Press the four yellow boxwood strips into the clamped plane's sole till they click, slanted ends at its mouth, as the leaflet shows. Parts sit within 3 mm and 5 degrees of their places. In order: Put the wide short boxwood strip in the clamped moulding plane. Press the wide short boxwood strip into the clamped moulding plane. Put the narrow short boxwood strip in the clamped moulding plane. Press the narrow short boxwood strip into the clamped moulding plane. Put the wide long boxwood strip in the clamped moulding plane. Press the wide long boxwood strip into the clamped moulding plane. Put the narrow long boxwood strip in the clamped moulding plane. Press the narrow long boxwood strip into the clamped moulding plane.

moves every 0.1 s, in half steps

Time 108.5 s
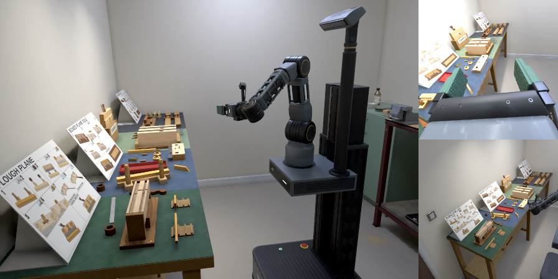C516 R520564587456507590590499544094e597522592

hold
B502500504
B508500514
B516500528
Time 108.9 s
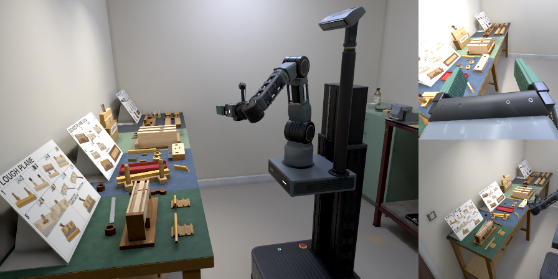C516 R518563584454507588589499546094e596522592

B524501542
B530502554
R500500498 B535502563
B539502568
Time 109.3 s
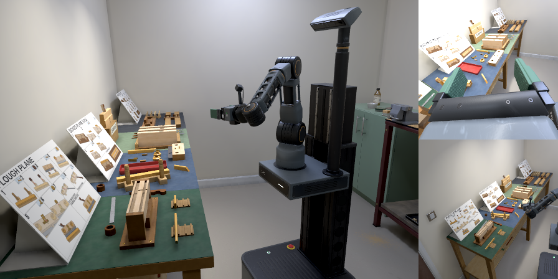C516 R510564564440507579580499560094e587522585

R500500498 B542503573
B543503576
R500500498 B543503573
B540503567
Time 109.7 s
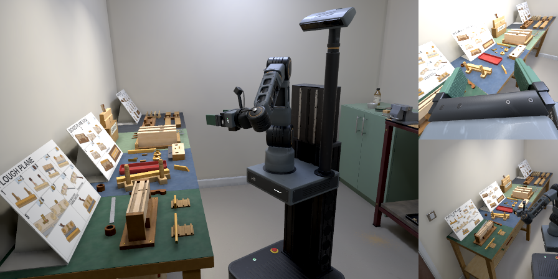C516 R504564535424507564564499577094e574522573

B536502561
B530502551
R500500502 B524501540
B517501528
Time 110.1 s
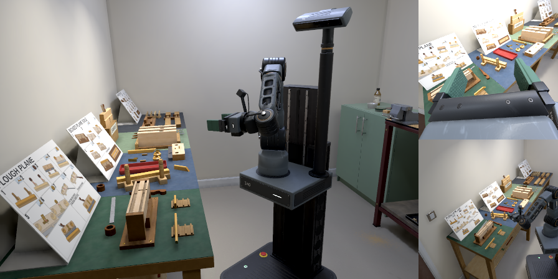C516 R503564516415507552552499585094e566522562

B509500514
R500500502 B504500500
B506500486
B512500472
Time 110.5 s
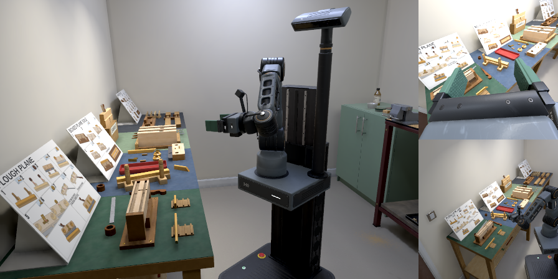C516 R500564515416507553553499585094e564522560

R494500500 B519500458
R496500502 B525499446
B530499436
B533498429
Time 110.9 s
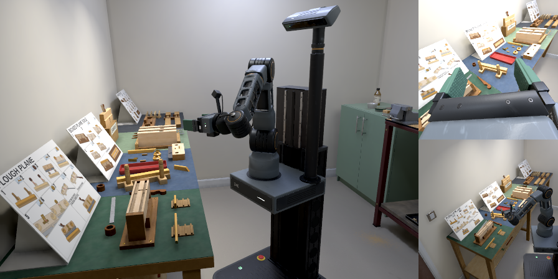C516 R480564522425507566566499575094e552522557

B535498425
B536497423
B535497424
B534498427
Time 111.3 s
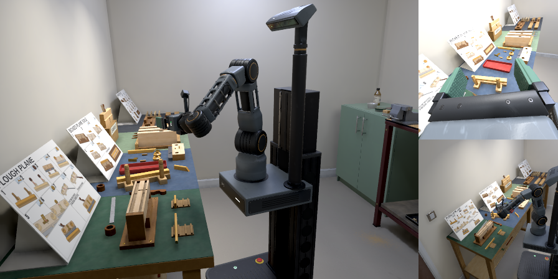C516 R456564538442507581581499558094e534522555

R500500502 B531498436
B527498444
B522499454
R502498500 B516499469
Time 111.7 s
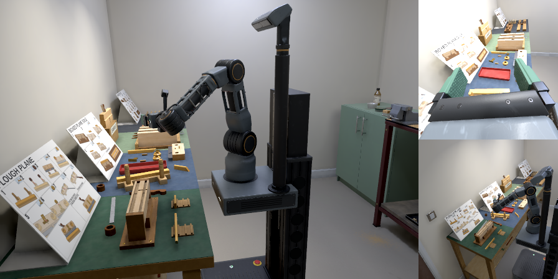C516 R441564551456507589590499545094e520522557

B509499482
hold
R504500498
R502500498
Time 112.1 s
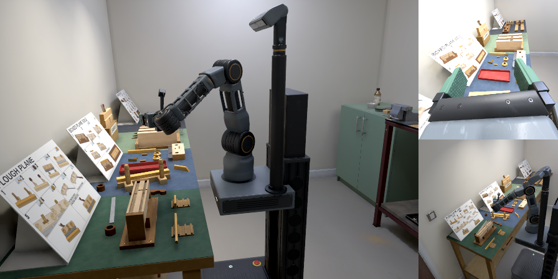C516 R440564553457507590590499543094e518522557

hold
hold
hold
R502504504498504500462 B500500500
R504510508496510498500
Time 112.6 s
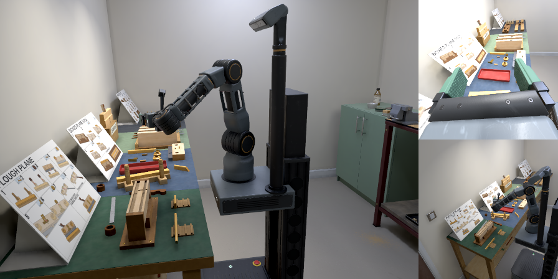C516 R440564553458507591591499542094e518522557

R508524522488526496500
R513536534478544494500
R521548546464562493500
R525554552452572495500
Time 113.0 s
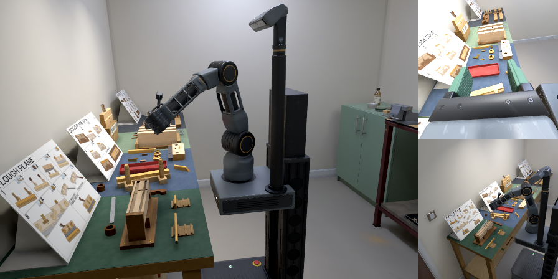C516 R443571560488524596599500513065e512523555

R525556552444576501500
R525556550442576509500
R523554548446578519500
R519552546454578523500
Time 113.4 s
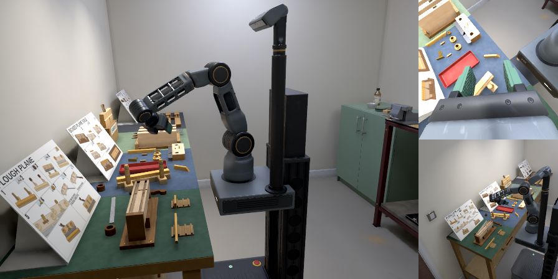C516 R449584571534561571590500456056e507524560

R517552544466578523500
R515550546476578522500
R515548548486578518500
R515546548494576512500
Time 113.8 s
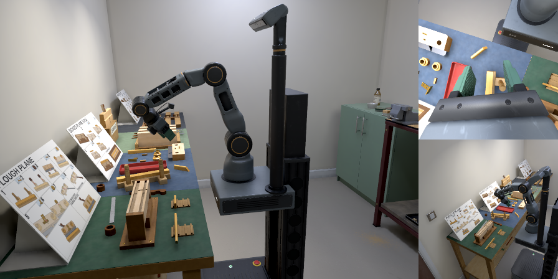C516 R453595581553579530550500413056e504524567

R515548548498576506500
R513546548500576502500
R511546548500576502500
R509546548502574504500
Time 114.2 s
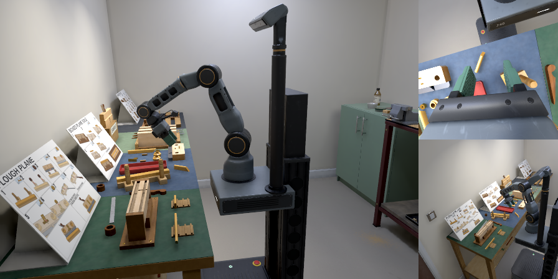C516 R455605592558581496494499400056e499527574

R507544542504564508500
R505538534504552510500
R504524522504534510500
R502514512502516506500
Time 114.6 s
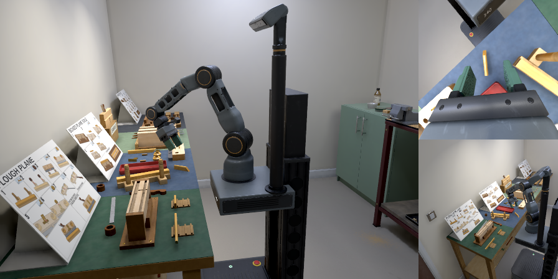C516 R457613599547585477456500410056e499528580

hold
hold
R500500500502500500500
hold
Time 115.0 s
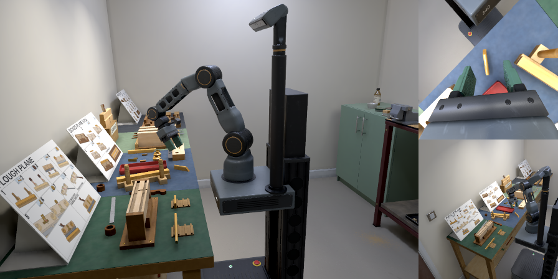C516 R457614599546586476454500411056e499528580

R500500500500500500500
hold
hold
R506506500500500500472
R514516500
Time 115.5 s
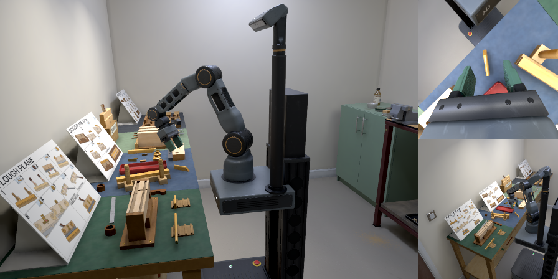C516 R458615599546586476454500411056e499528580

R528536502500502500500
R538554503500504500500
R532564503
R520566500500502500500
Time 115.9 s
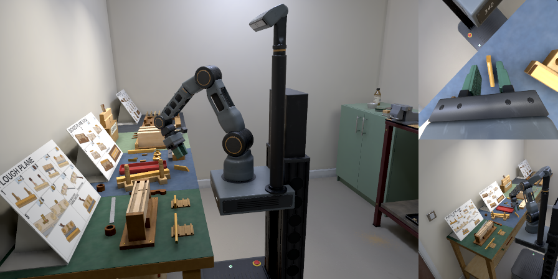C516 R464626600545586475452500412028e499528582

R510568500
R504562500
R500542500
R500524500
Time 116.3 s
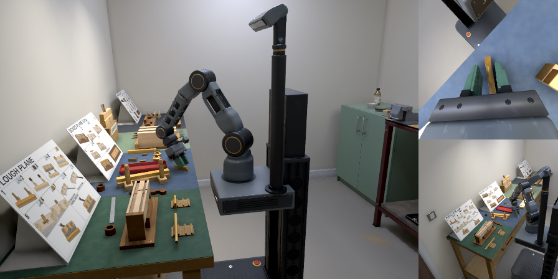C516 R465638600546585475452500412028e492532586

R500510500
hold
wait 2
R500500500500500502472
hold
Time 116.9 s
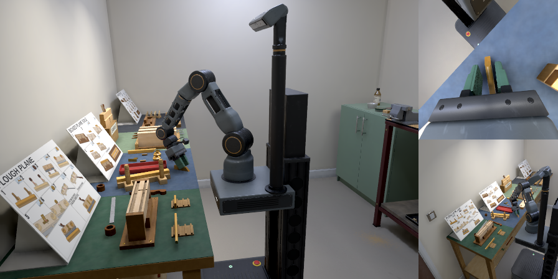C516 R465638600545586475452500412028e492533586

R500500500500500500500
hold
hold
hold
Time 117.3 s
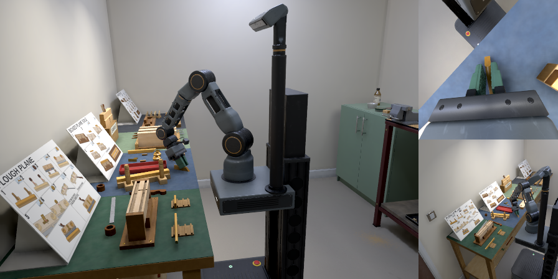C516 R465638600545586475452500412012e492533586

hold
hold
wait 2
R500492500
R500480500
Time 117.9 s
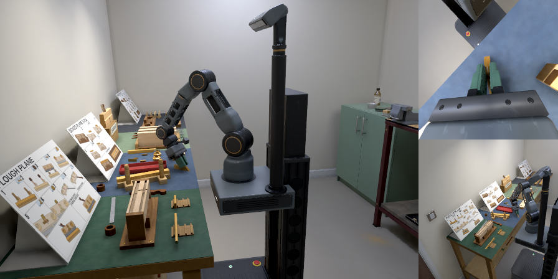C516 R465637600545586475452500412011e492532586

R500454498
R498430492500502500500
R491412472500508500500
R483404450500514498500
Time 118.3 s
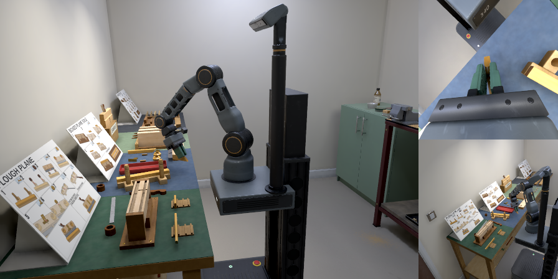C516 R464622596544586474448500414011e500527581

R475402424500520498500
R468406403498526500500
R466420389498530500500
R464442387498530500500
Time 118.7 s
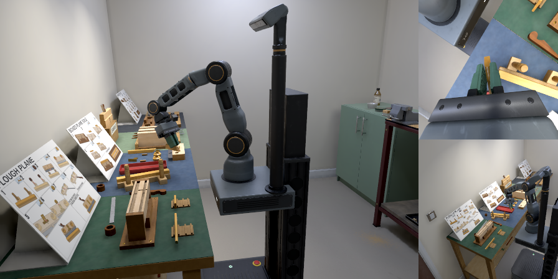C516 R457603575538586467433500426011e510523572

R464468387498530500500
R462488385498532500500
R462498385498532500500
R462500387498532500500
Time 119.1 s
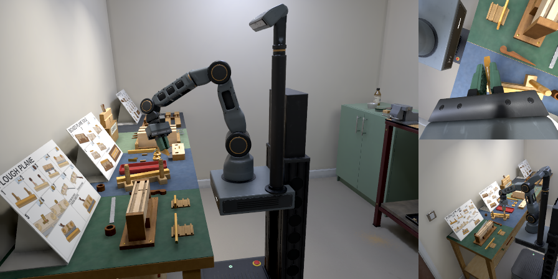C516 R449600551530586459418500442011e511523568

R462500387498532500500
R462500387498532500500
R462500387498532500500
R462502387500530500500
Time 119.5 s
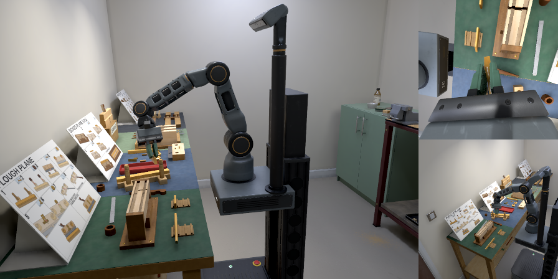C516 R441600527520586453407500462011e507524564

R462502387500530502500
R462502387498532502500
R466504397498530500500
R470508411498526500500
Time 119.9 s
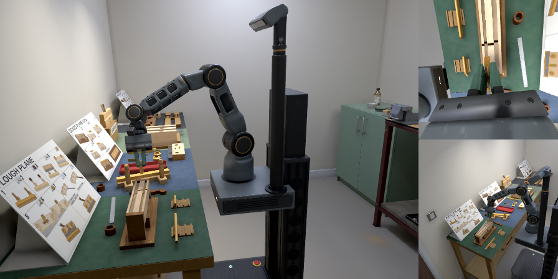C516 R433601505509586450402500482011e502526557

R479524440500518500500
R489536464500510500500
R492534484
R496524494
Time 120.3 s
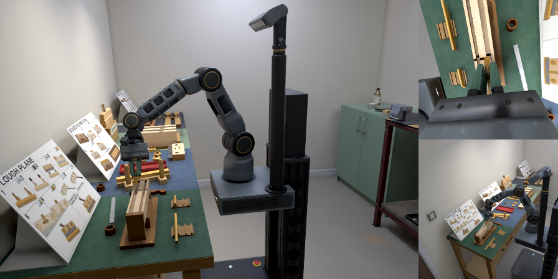C516 R430607498506586449401500489011e498528553

R500512500
hold
hold
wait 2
R500502500
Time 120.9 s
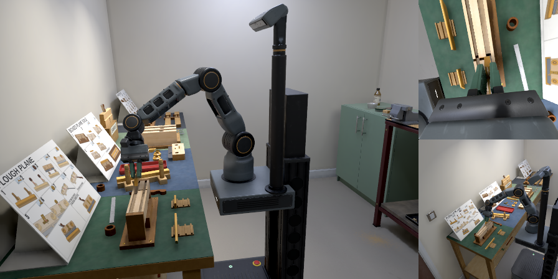C516 R430608498506586449401500489011e497529553

R498504498
R498508498
R498512498500500502500
R500514498
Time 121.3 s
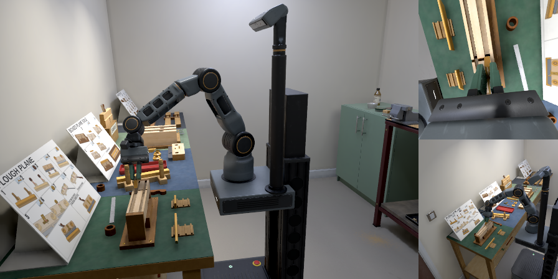C516 R430610497505586449401499489011e496529552

R500514498
R500516500
R500514500
R500510500
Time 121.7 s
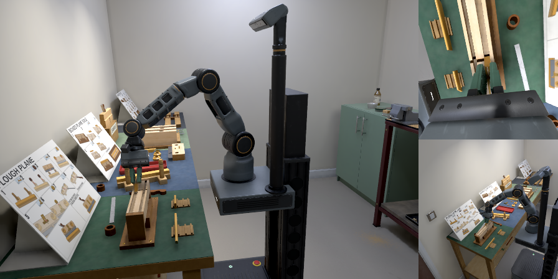C516 R430613497505586449401499489011e495530552

hold
R500502502
hold
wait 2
R500502500
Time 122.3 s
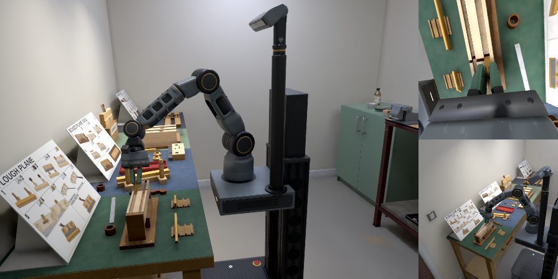C516 R430614497505586449401499489011e495530552

R500508502
R500516502
R500520502
R500526500
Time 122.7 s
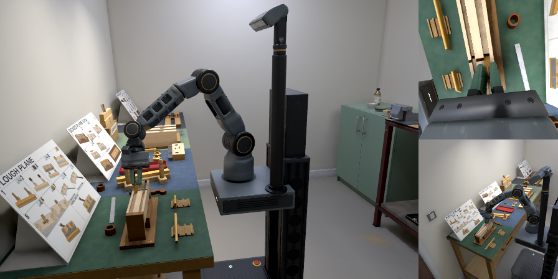C516 R430614498505586449401499488011e494530552

R500532500
R500530500
hold
hold
R500520500
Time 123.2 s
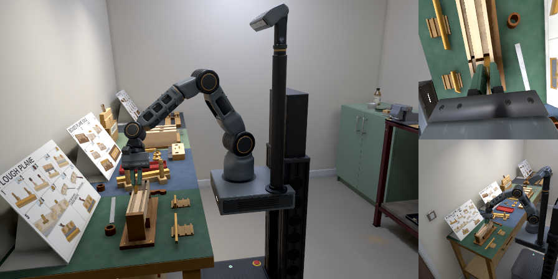C516 R430615498505586448401499488011e494530552

R500512500
R500504500
R500498500
R500496500
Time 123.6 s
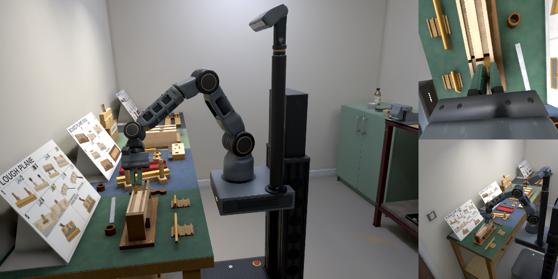C516 R430615498505586449401499488011e495530552

hold
hold
R500498500500502500510
hold
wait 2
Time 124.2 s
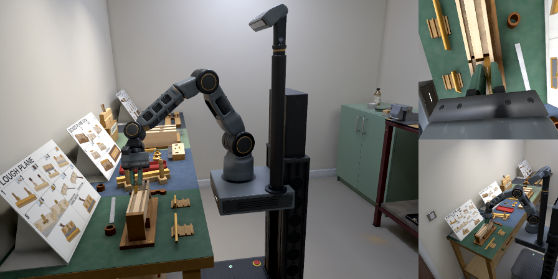C516 R430615497505586449401499489019e495530552

R500502502
hold
hold
hold
R500492500
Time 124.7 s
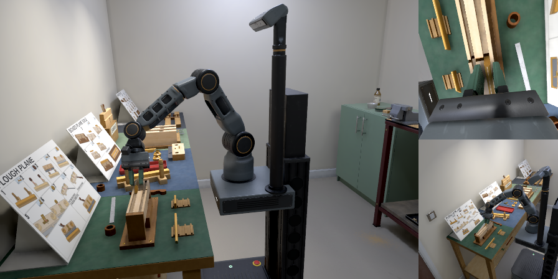C516 R430615498505586449401499489021e495530552

R500484500
R502470502
R506462504500500500535
R522472512
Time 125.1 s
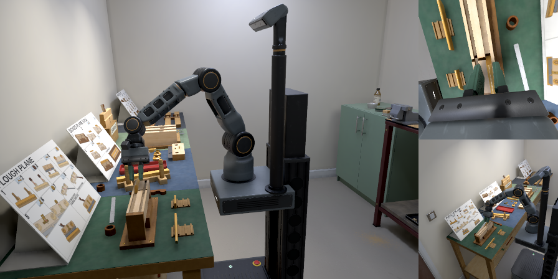C516 R431609498505586449401499489021e497529553

R540486523
R559498535500502500500
R575506545
R583528551500504498500
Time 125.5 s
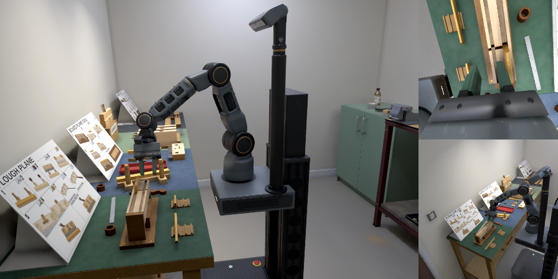C516 R443608505504586449400499491038e508524558

R583550551
R573566545502502498500
R559570535502502500500
R538554523
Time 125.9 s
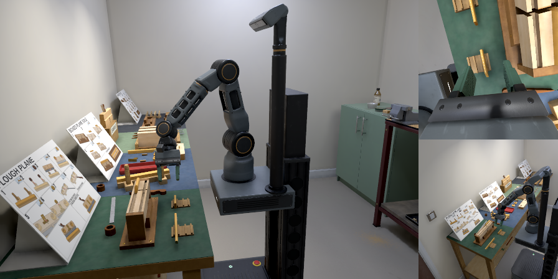C516 R459621514503586449400500493056e515522562

R520530512
R508512504
hold
hold
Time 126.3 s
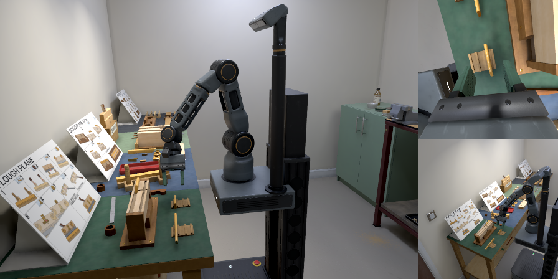C516 R461625516503586449400500493056e515522562

hold
hold
R500506496500500500468
R502514488500498500500
R504526476500496500500
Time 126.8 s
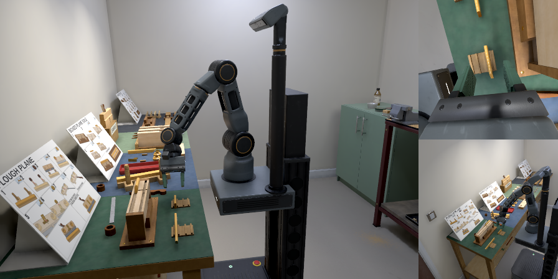C516 R461627514504586449400500492056e513522561

R505536468500494500500
R504542472
R502538480500498500500
R502528490
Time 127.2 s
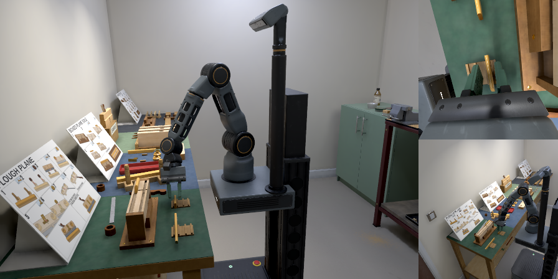C516 R462635508506586449401500489024e506525556

R500518496
R500508500
hold
hold
R500500500498500500476
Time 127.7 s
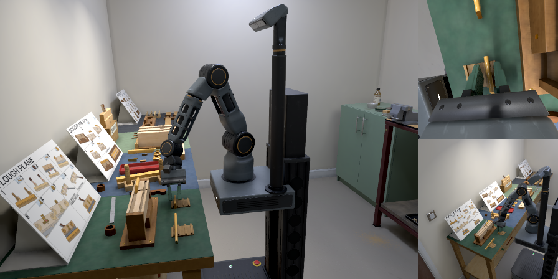C516 R462637508505586449401500489024e504526555

hold
hold
hold
hold
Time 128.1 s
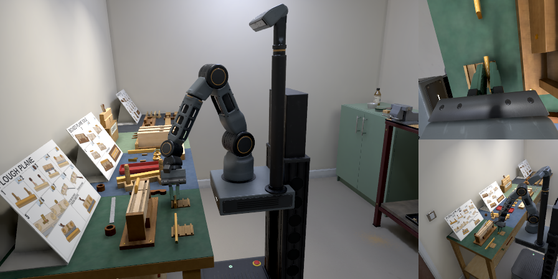C516 R462637508505586449401500489008e504526555

hold
hold
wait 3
R500492500
R500480500
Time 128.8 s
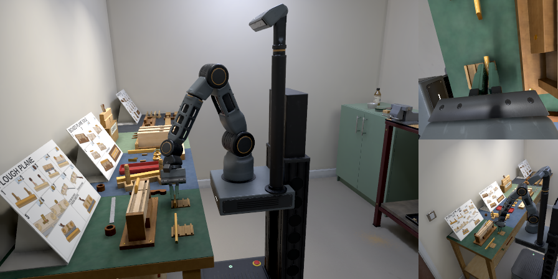C516 R462636508505586448401500489007e504526555

R500454500500498500500
R500430500500492500500
R496412498500478500500
R492408498500462498500
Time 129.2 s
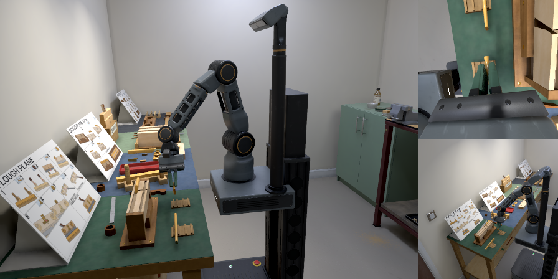C516 R462620508511586449402499478007e513523559

R488414496500440498500
R486426496500422500500
R482454496500414500500
R482480498500412498500
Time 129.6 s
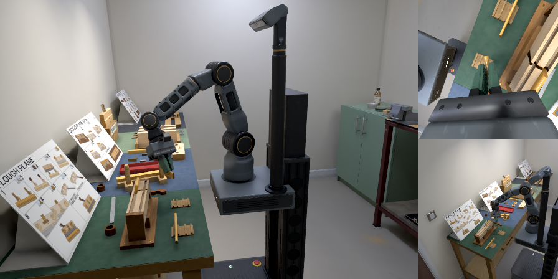C516 R458607508536586464429500429007e509524558

R482496498500412498500
R480500498500410500500
R478502498500410500500
R478502500500412498500
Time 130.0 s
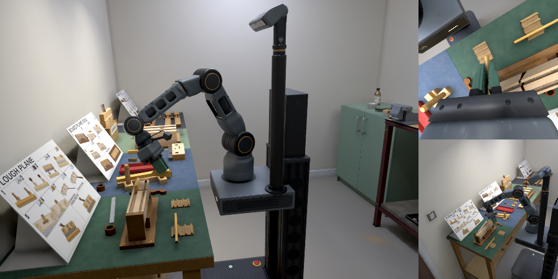C516 R454607507551586494489500401007e497530549

R476502502500412498500
R476500502500412500500
R474500500500414500500
R472502500500414500500
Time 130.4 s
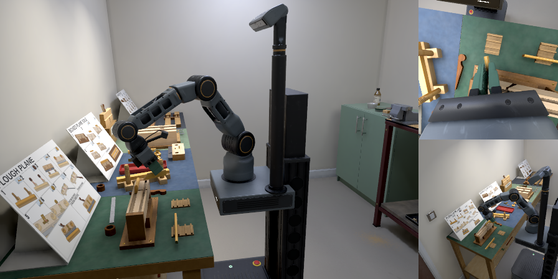C516 R448606508544585527552500414007e491535540

R470502499500412500500
R470500497498412500500
R468500495498412502500
R468500495500412502500
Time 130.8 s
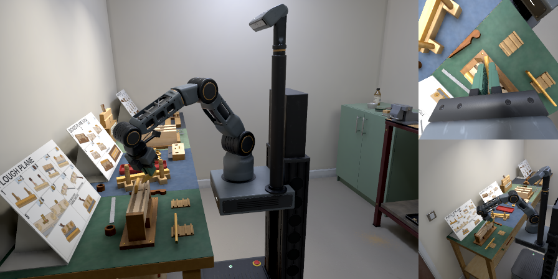C516 R441607507518586548593500464007e492537535

R472500496500420500500
R474502494500432500500
R482510496500452502500
R490516498500472502500
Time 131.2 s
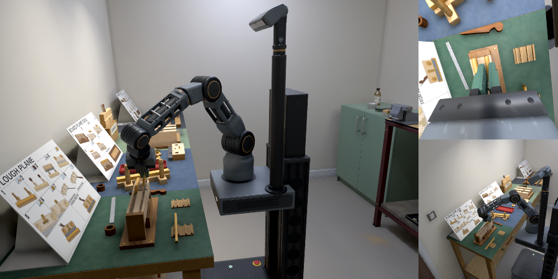C516 R437608506495585552600501508007e496536534

R496518500500486500500
R498514500
hold
R500502500
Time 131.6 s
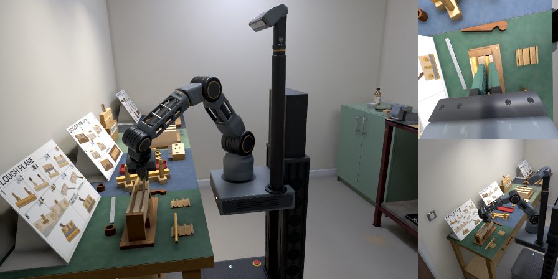C516 R436610506494585552599500512007e496536534

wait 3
R500500500
R498504500
R498508502
R498510502
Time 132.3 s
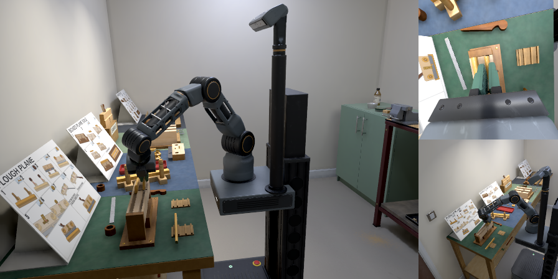C516 R436612506494585552599500512007e495536534

R500510500
R500510500
R500508500
hold
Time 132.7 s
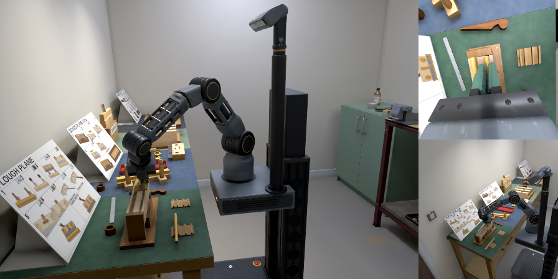C516 R436613506494585552599500512007e495537533

R500502500
hold
hold
hold
R500502500
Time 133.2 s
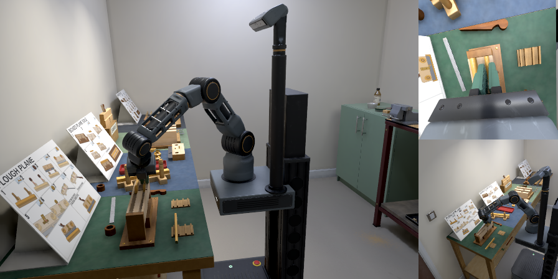C516 R436614506494585552599500512007e495537533

R498508500
R498516502
R500522502
R500530500
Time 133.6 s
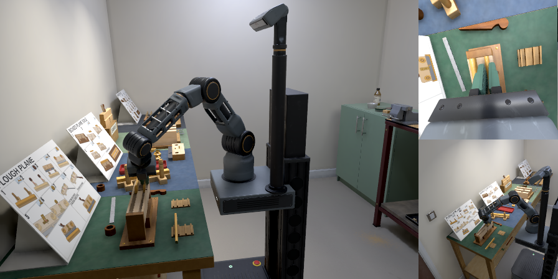C516 R436614506493585551599501512007e494537533

R500534500500500498500
hold
hold
R498520500
R498512500
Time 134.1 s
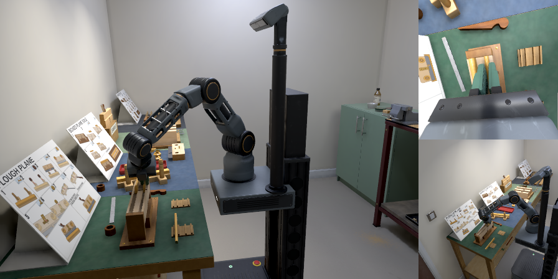C516 R436615506494586551599501512007e494537533

R498504500
R498498500
R500496500
hold
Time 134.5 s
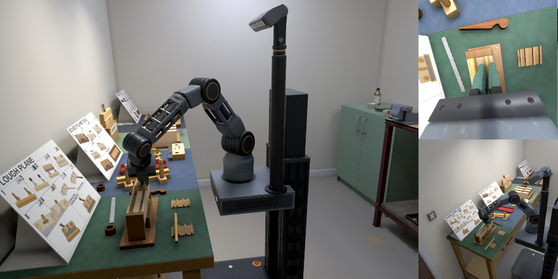C516 R436615506494586551599500512007e494537533

hold
R500498500500500500510
R500498500500500500509
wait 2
R500500500
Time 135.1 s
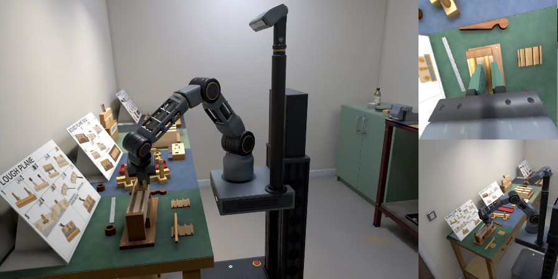C516 R436614506494586551599500512016e494537533

hold
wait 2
R500494500
R500484500
R500470502500502500500
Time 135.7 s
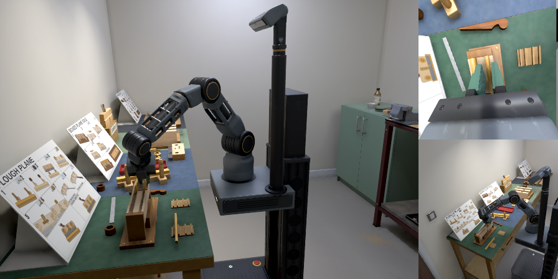C516 R436613506494586551599500512016e495537534

R498462510500508500540
R496472528500522500500
R493486552502538500500
R491496578502558500500
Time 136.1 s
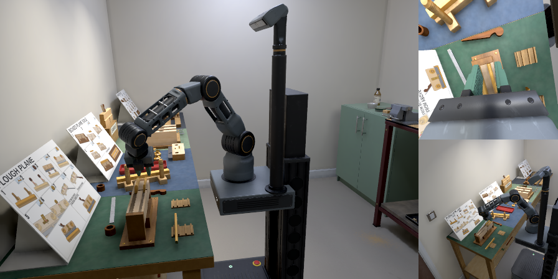C516 R435607512502585552600500495031e494535537

R490498598502576498500
R488500608504584498500
R486500608504586498500
R486500606502588498500
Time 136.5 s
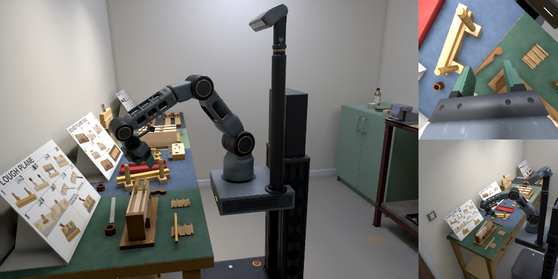C516 R433607535533584543580500439056e488535547

R486500606502588498500
R484500606502586496500
R482500606502588496500
R480500606502588496500
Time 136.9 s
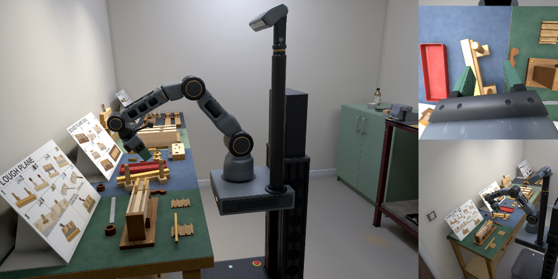C516 R430607557554583513525500403056e481537560

R480498604502586498500
R478500604500586498500
R478500604500586498500
R476502606498586496500
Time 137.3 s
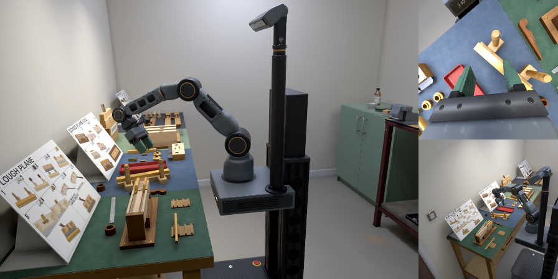C516 R426607580553582477460500408056e478540576

R474500604498586498500
R472500606498588498500
R472500606498588498500
R470500607498586498500
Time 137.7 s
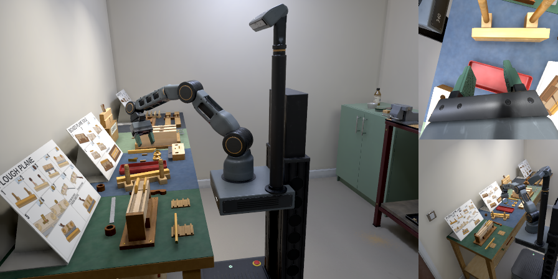C516 R420607603528580447412500452056e478545592

R468500609498586498500
R468502609498588500500
R468502611500588500500
R468500613500588500500
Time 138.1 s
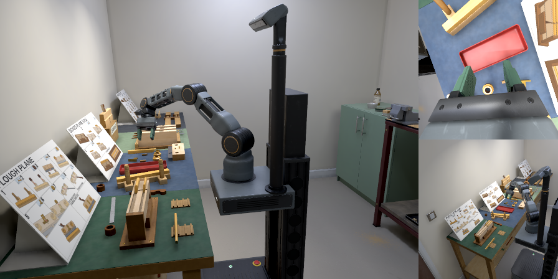C516 R414607627491579439401501516056e482549605

R468500615498588502500
R468502617498588502500
R470506619500588502500
R470520619500588502500
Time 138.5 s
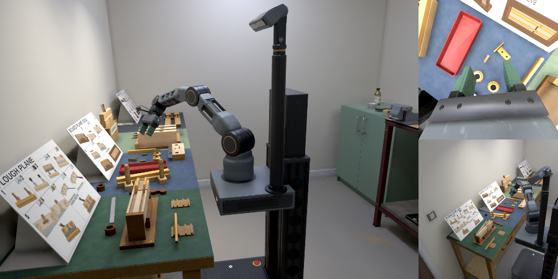C516 R408607653455578457432501573056e486553613

R472538616502584502500
R476558602502574502500
R481566582502560502500
R487552552502540502500
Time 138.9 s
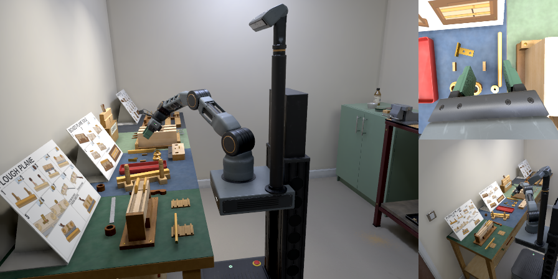C516 R403618675438577486480501598056e486559619

R492530524502520502500
R496512506
hold
R498502498502500500500
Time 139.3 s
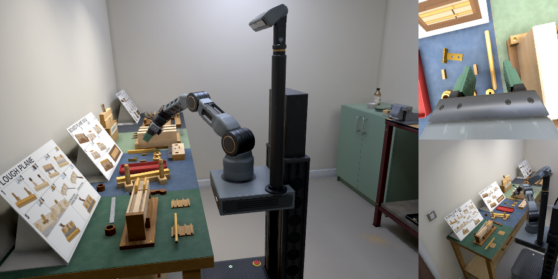C516 R402622679436576492489501599056e485561619

R498500498
hold
hold
hold
R494508500500500500472
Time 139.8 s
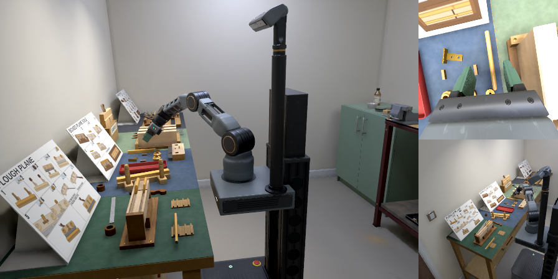C516 R402622679436576493489500599056e485560619

R484518500
R468534497
R456546497
R458552497
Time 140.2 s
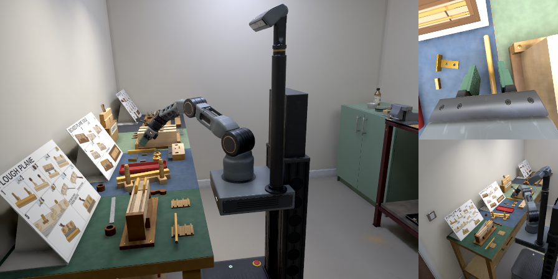C516 R395630678436577493489500599033e481568621

R470550499
R486536500
R494522498
R498510498
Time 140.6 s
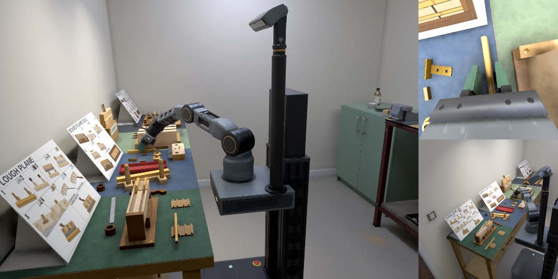C516 R392637678436576493489500599028e478575622

hold
hold
hold
R502500500500500498472
hold
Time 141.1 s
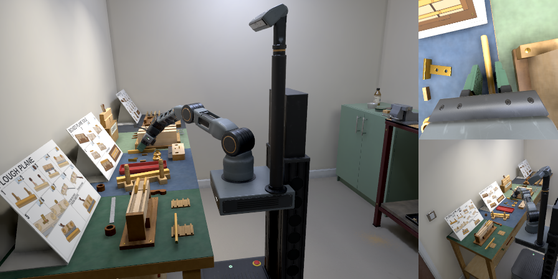C516 R392637678436577493489500599028e478575622

R500500500
hold
hold
hold
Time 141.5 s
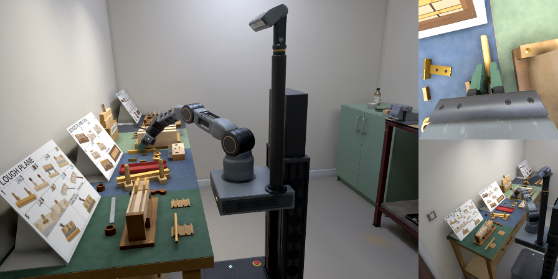C516 R392637678436577493489500599012e478575622

hold
hold
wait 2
R500492500
R500480500
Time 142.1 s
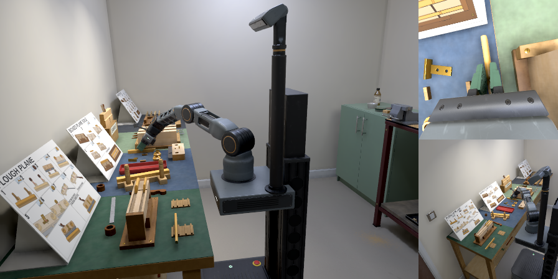C516 R392636678436577493489500599011e478575622

R500454498
R502428492500498500500
R505410470500492500500
R509404444500488500500
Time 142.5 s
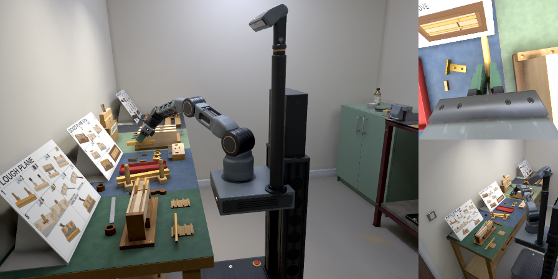C516 R392621674437577491486500599011e480567619

R516402414500482500500
R522408390500476500500
R524432378500472500500
R524456374500472500500
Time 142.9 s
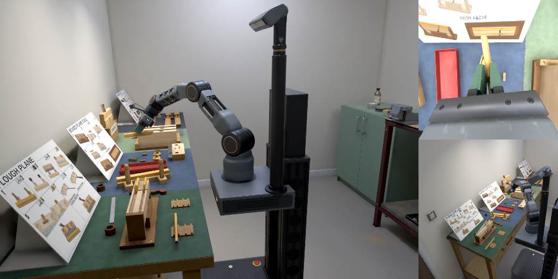C516 R397604651439577481469499595011e486546606

R524480374498472500500
R524492372498472498500
R524500374498472498500
R526500374500472500500
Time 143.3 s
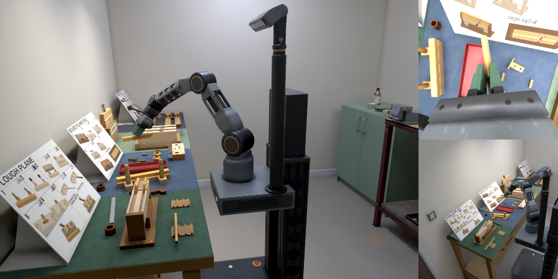C516 R402602623444577469451500587011e492535594

R526500374500472500500
R526500374500472500500
R524502372498470500500
R526500372498470498500
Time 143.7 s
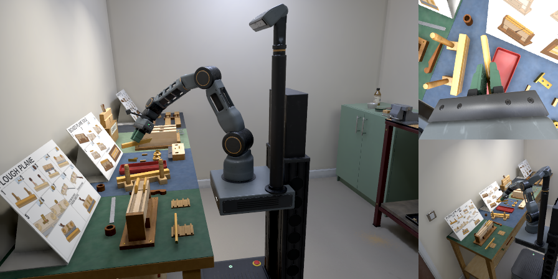C516 R407602596452577458434500575011e498529583

R526500374500472498500
R526500374500472500500
R526500374498472500500
R526500376498472500500
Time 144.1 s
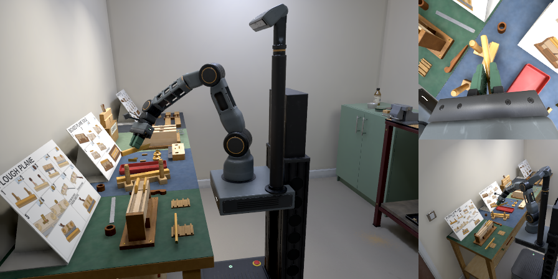C516 R412602569461577449420500560011e503525575

R526500376500472500500
R526500374500472500500
R526500374500472500500
R526500374498472500500
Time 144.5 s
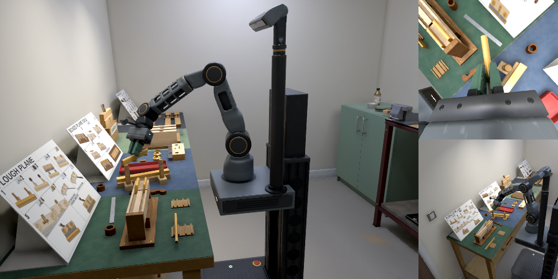C516 R418602543473577443410500543011e506524568

R528500374498472500500
R528500376500472500500
R526500374500472500500
R526500374498472500500
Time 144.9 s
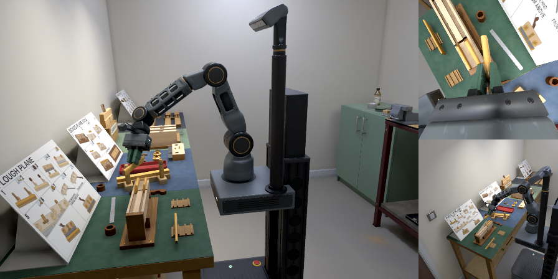C516 R423602516485577438403500523011e505525562

R526502376498474498500
R526500376500474500500
R526500376500472500500
R526502378498472500500
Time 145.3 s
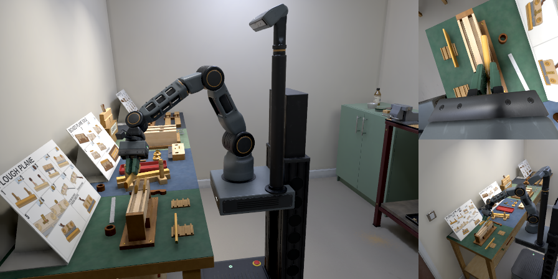C516 R429602490498577437400500503011e500527554

R524504386498476500500
R522510402498478500500
R515524430498484500500
R509536460500492500500
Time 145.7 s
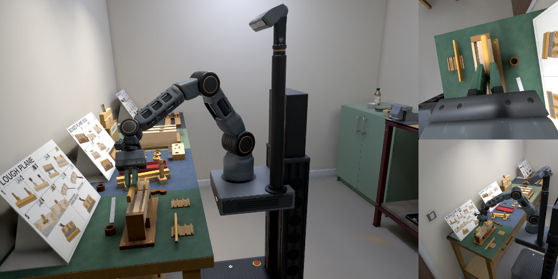C516 R433606472507577437401500490011e494532545

R504532482
R500522494
R500512500
hold
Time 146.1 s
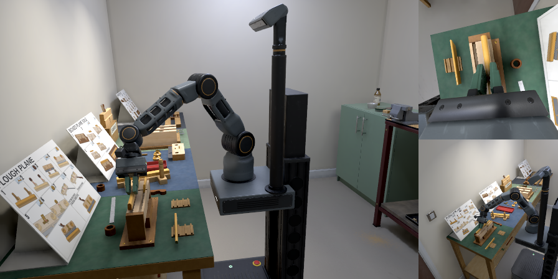C516 R433610470507577437401500489011e493534543

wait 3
R500500500
R500502500
R500508500
R502510500
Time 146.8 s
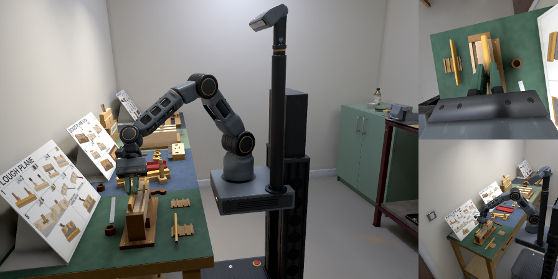C516 R433611470507577437401500489011e492534543

R502510500
R500510500
R500508500
R500506500
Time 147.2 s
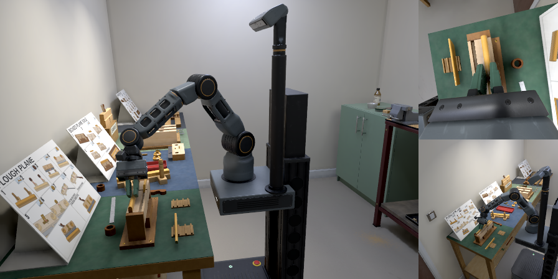C516 R433613470507577437401500489011e492535542

hold
hold
hold
R500502498
R500508498
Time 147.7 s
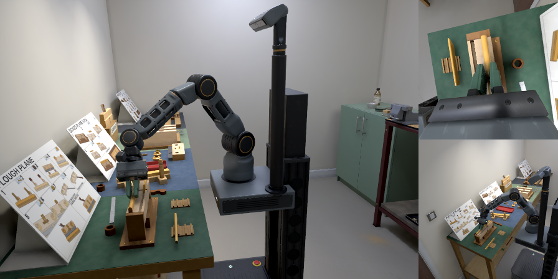C516 R433613470507577437401500489011e492535542

R500516500
R500522500
R500528500
R500534500
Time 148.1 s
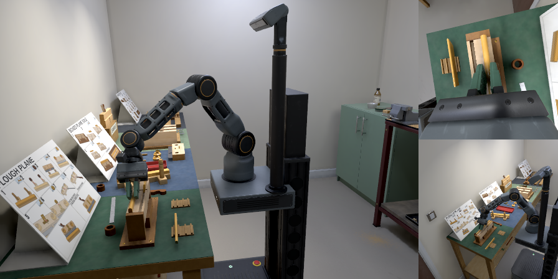C516 R433614470507577436401499489011e491535541

hold
hold
R500520500
R500512500
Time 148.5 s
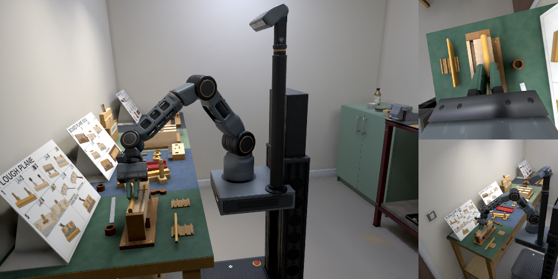C516 R433614470507577436401499489011e491535541

R500504500
R500498500
R500496500
R500496500500500500500
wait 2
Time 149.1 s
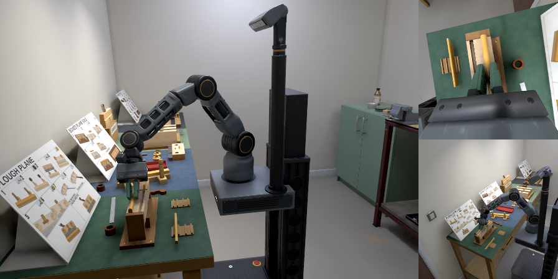C516 R433614470507577437401500489011e491535542

R500498502500500500510
hold
hold
hold
R500502500
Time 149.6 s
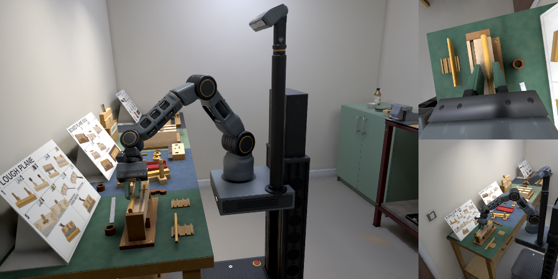C516 R433614470507577436401500489021e491535542

hold
hold
hold
R500492500
R500484500
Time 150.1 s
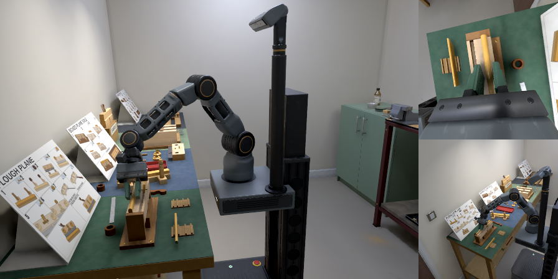C516 R433614470507577437401500489021e491535542

R502470500
R508464500500500500535
R524472498502500500500
R544486497504500500500
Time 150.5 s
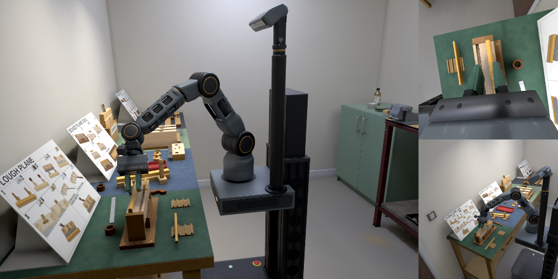C516 R435607470507577437401500489021e495532543

R566496493506500500500
R584502492508502500500
R594514492508502500500
R594528492508502500500
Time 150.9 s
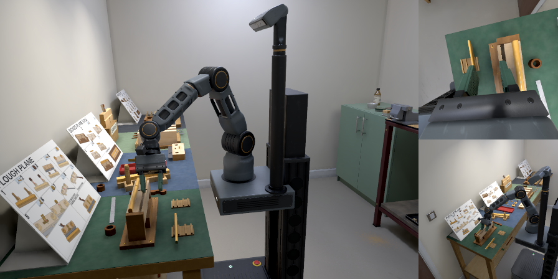C516 R452608468506580441400500490047e505527546

R582548493506502500500
R564558495506500500500
R540548499504500500500
R520528498
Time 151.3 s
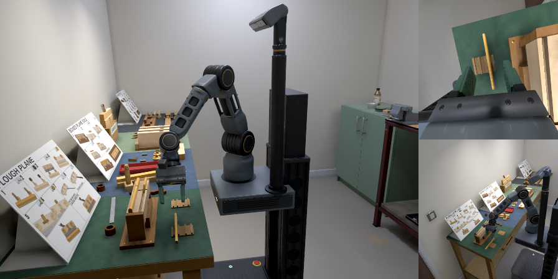C516 R466619466505583444400500491056e509527544

R508512500
hold
hold
hold
hold
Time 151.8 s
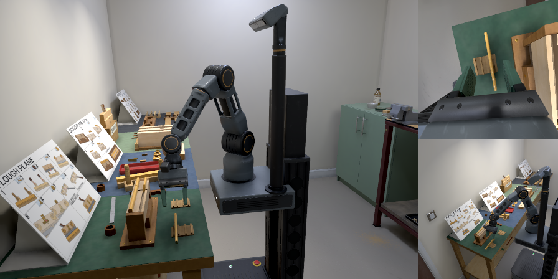C516 R467620466505583444400500491056e509527544

R500508496500500500468
R500518488500498500500
R502536476
R503550468500496500500
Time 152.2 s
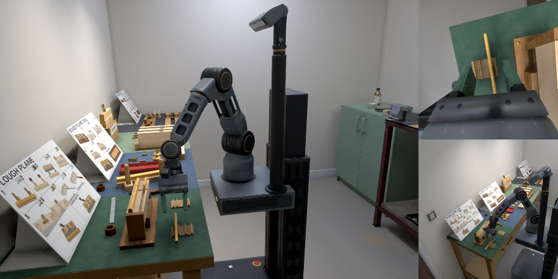C516 R468626463506583444401500490051e507529540

R503558470
R500556480
R500540490
R500524498
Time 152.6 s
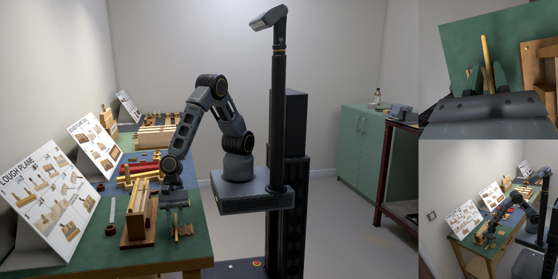C516 R468636459507583444401500489024e502534532

hold
R502504502
R500500500
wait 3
R500500500500500500476
hold
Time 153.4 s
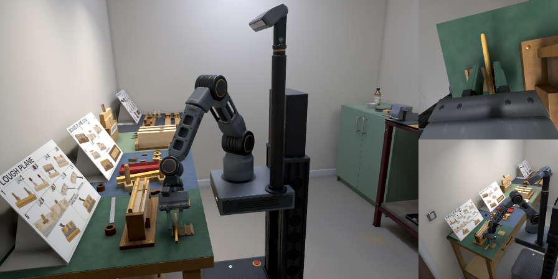C516 R468637459506583444401500489024e501535532

hold
hold
hold
hold
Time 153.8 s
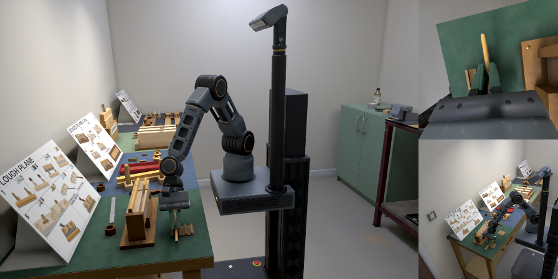C516 R468637459506583444401500489007e501535532

hold
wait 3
R500492500
R500480500
R500454500500496500500
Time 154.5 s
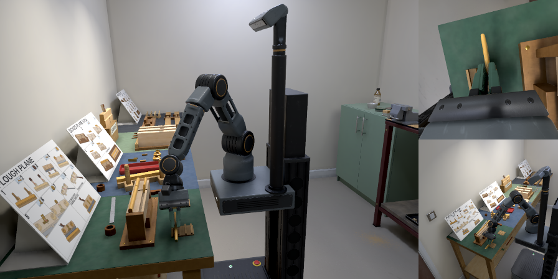C516 R468635459506583444401500489007e502534533

R500428500500492500500
R496412504502478500500
R492406508504462500500
R486406512508442502500
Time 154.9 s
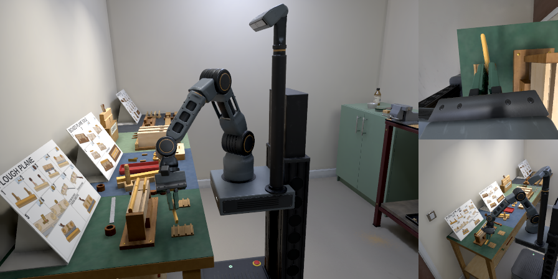C516 R467617460515584447404500473007e506529539

R482414516512424506500
R478440520516414512500
R474466520518412516500
R474486520516412518500
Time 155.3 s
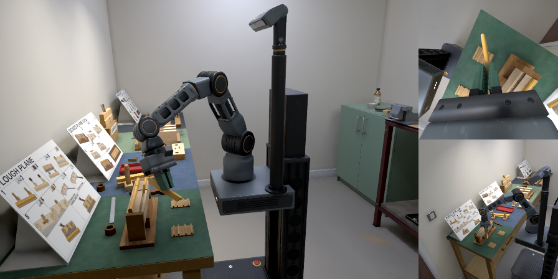C516 R462603464532590472436499423007e501532536

R472498519512410520500
R472502519508410518500
R472502519504412514500
R472502517500412506500
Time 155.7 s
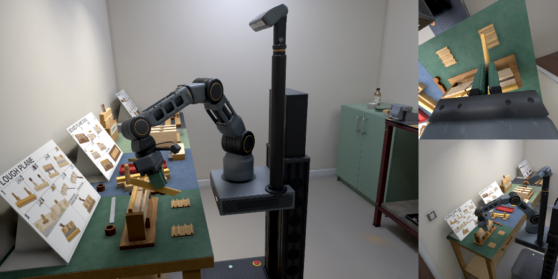C516 R456603468529596499497500400007e497538530

R474500518500412498500
R474500518504414490500
R474500520508414486500
R472500519514412482500
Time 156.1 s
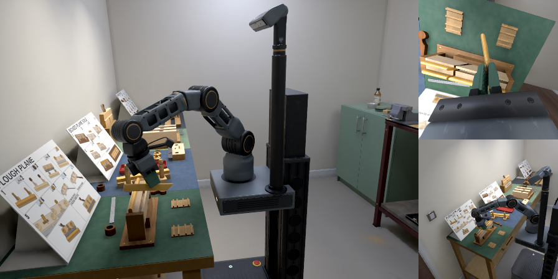C516 R450603472528594521559500419007e492545524

R472500521518412482500
R470500519522412486500
R470500519520414492500
R470502515516420496500
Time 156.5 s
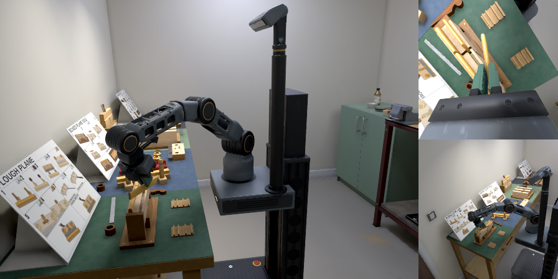C516 R444603476515586549596500471007e490553517

R472506513512430498500
R480522508506450500500
R488534504500470500500
R496532502500486500500
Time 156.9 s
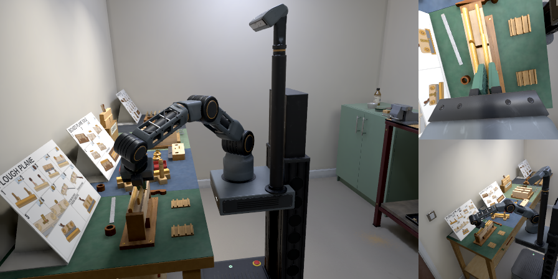C516 R439607478495583556600500510007e492551517

R500522500
hold
R500504500
hold
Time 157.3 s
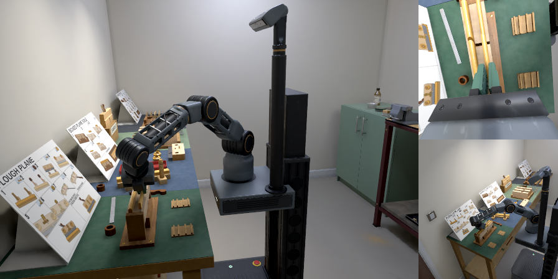C516 R439610478494583556599500512007e492552516

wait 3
R498500500
R496504500
R496508500
R498508500
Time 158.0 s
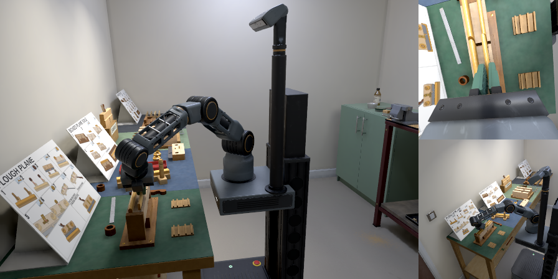C516 R439611478494583556599500511007e492552516

R500508500
R500508502
R500508502
hold
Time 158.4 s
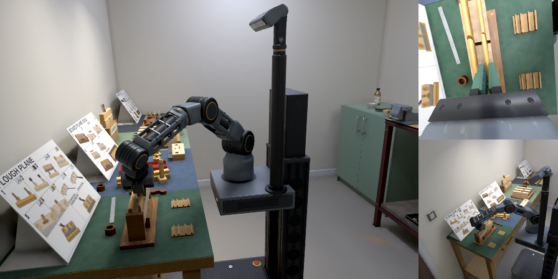C516 R439612478494583556599500511007e491553516

R500504500
hold
hold
R500504498
R500508498
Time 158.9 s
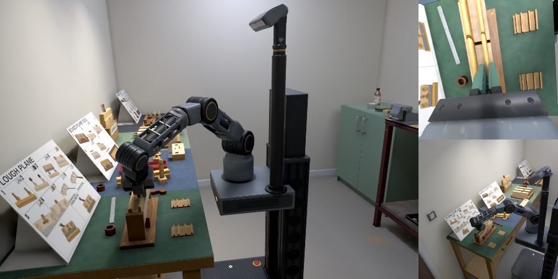C516 R439613478494583556599500511007e491553516

R500516498
R498522500
R498528500500500500500
R498532500
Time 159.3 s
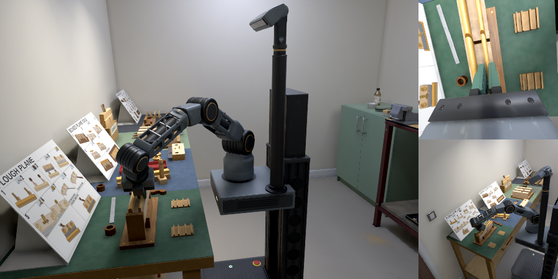C516 R439614478493583556599501511007e491553515

R498532500
hold
hold
R498520500
R498510500
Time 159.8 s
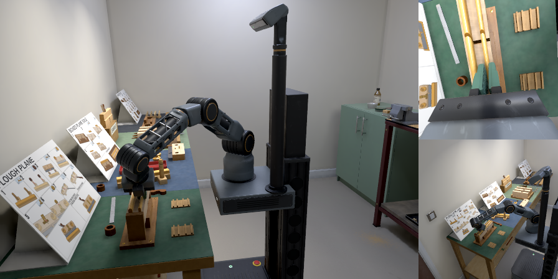C516 R439614478493583556599501511007e491554515

R498502500
R498496500
hold
hold
R498496500500500500510
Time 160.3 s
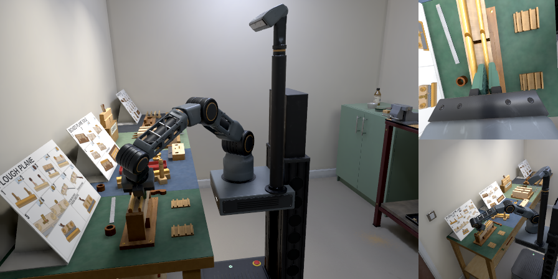C516 R439614478493583556599500511007e491553515

R498498500500500500509
hold
hold
hold
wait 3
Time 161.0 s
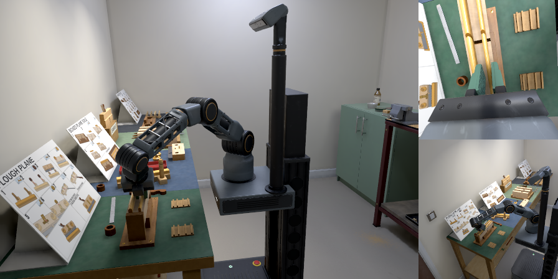C516 R439614478493583556599500511016e491553515

R500492500
R500480500
R502454502
R506430506500500500540
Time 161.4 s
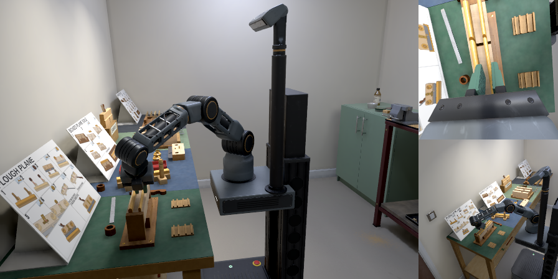C516 R439607478493583556599500511016e492552516

R516412514500500500540
R528406524500500500540
R535410533500500500540
R535422535500500500540
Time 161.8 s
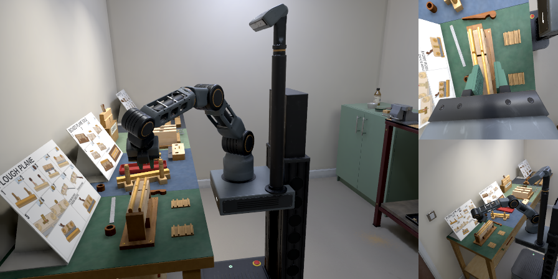C516 R445588484493583555599501512029e497542523

R526450524500502500540
R514476512500502500540
R506492504502500498540
R502498502502500498540
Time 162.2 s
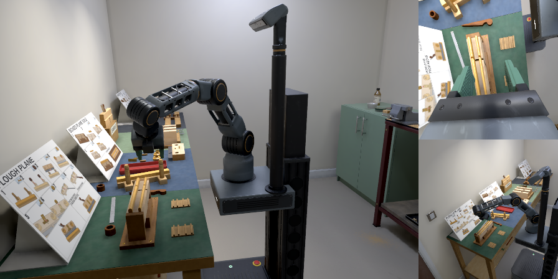C516 R448583486494583556599500511065e501538527

R500500500500500500534
hold
hold
hold
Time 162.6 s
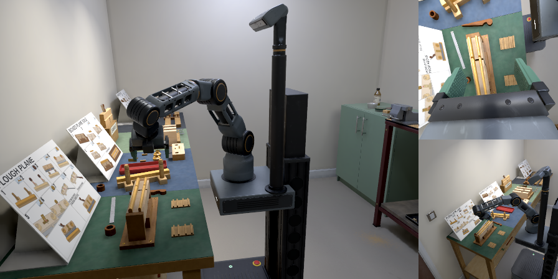C516 R448583486494583556599500511094e501538527

hold
hold
hold
hold
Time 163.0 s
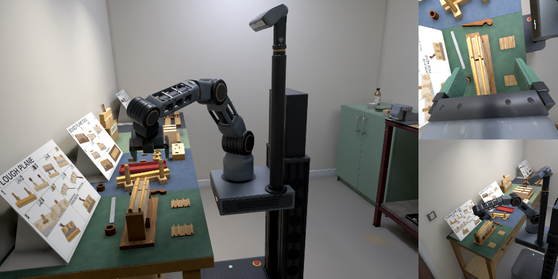C516 R448583486494583556599500511094e501538527

hold
hold
hold
hold
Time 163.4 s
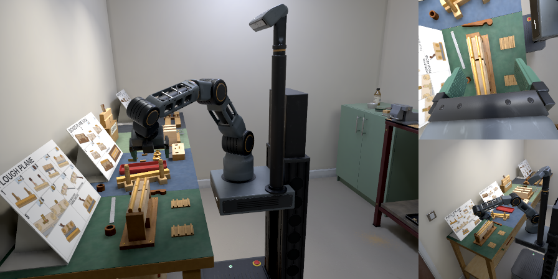C516 R448583486494583556599500511094e501538527

done
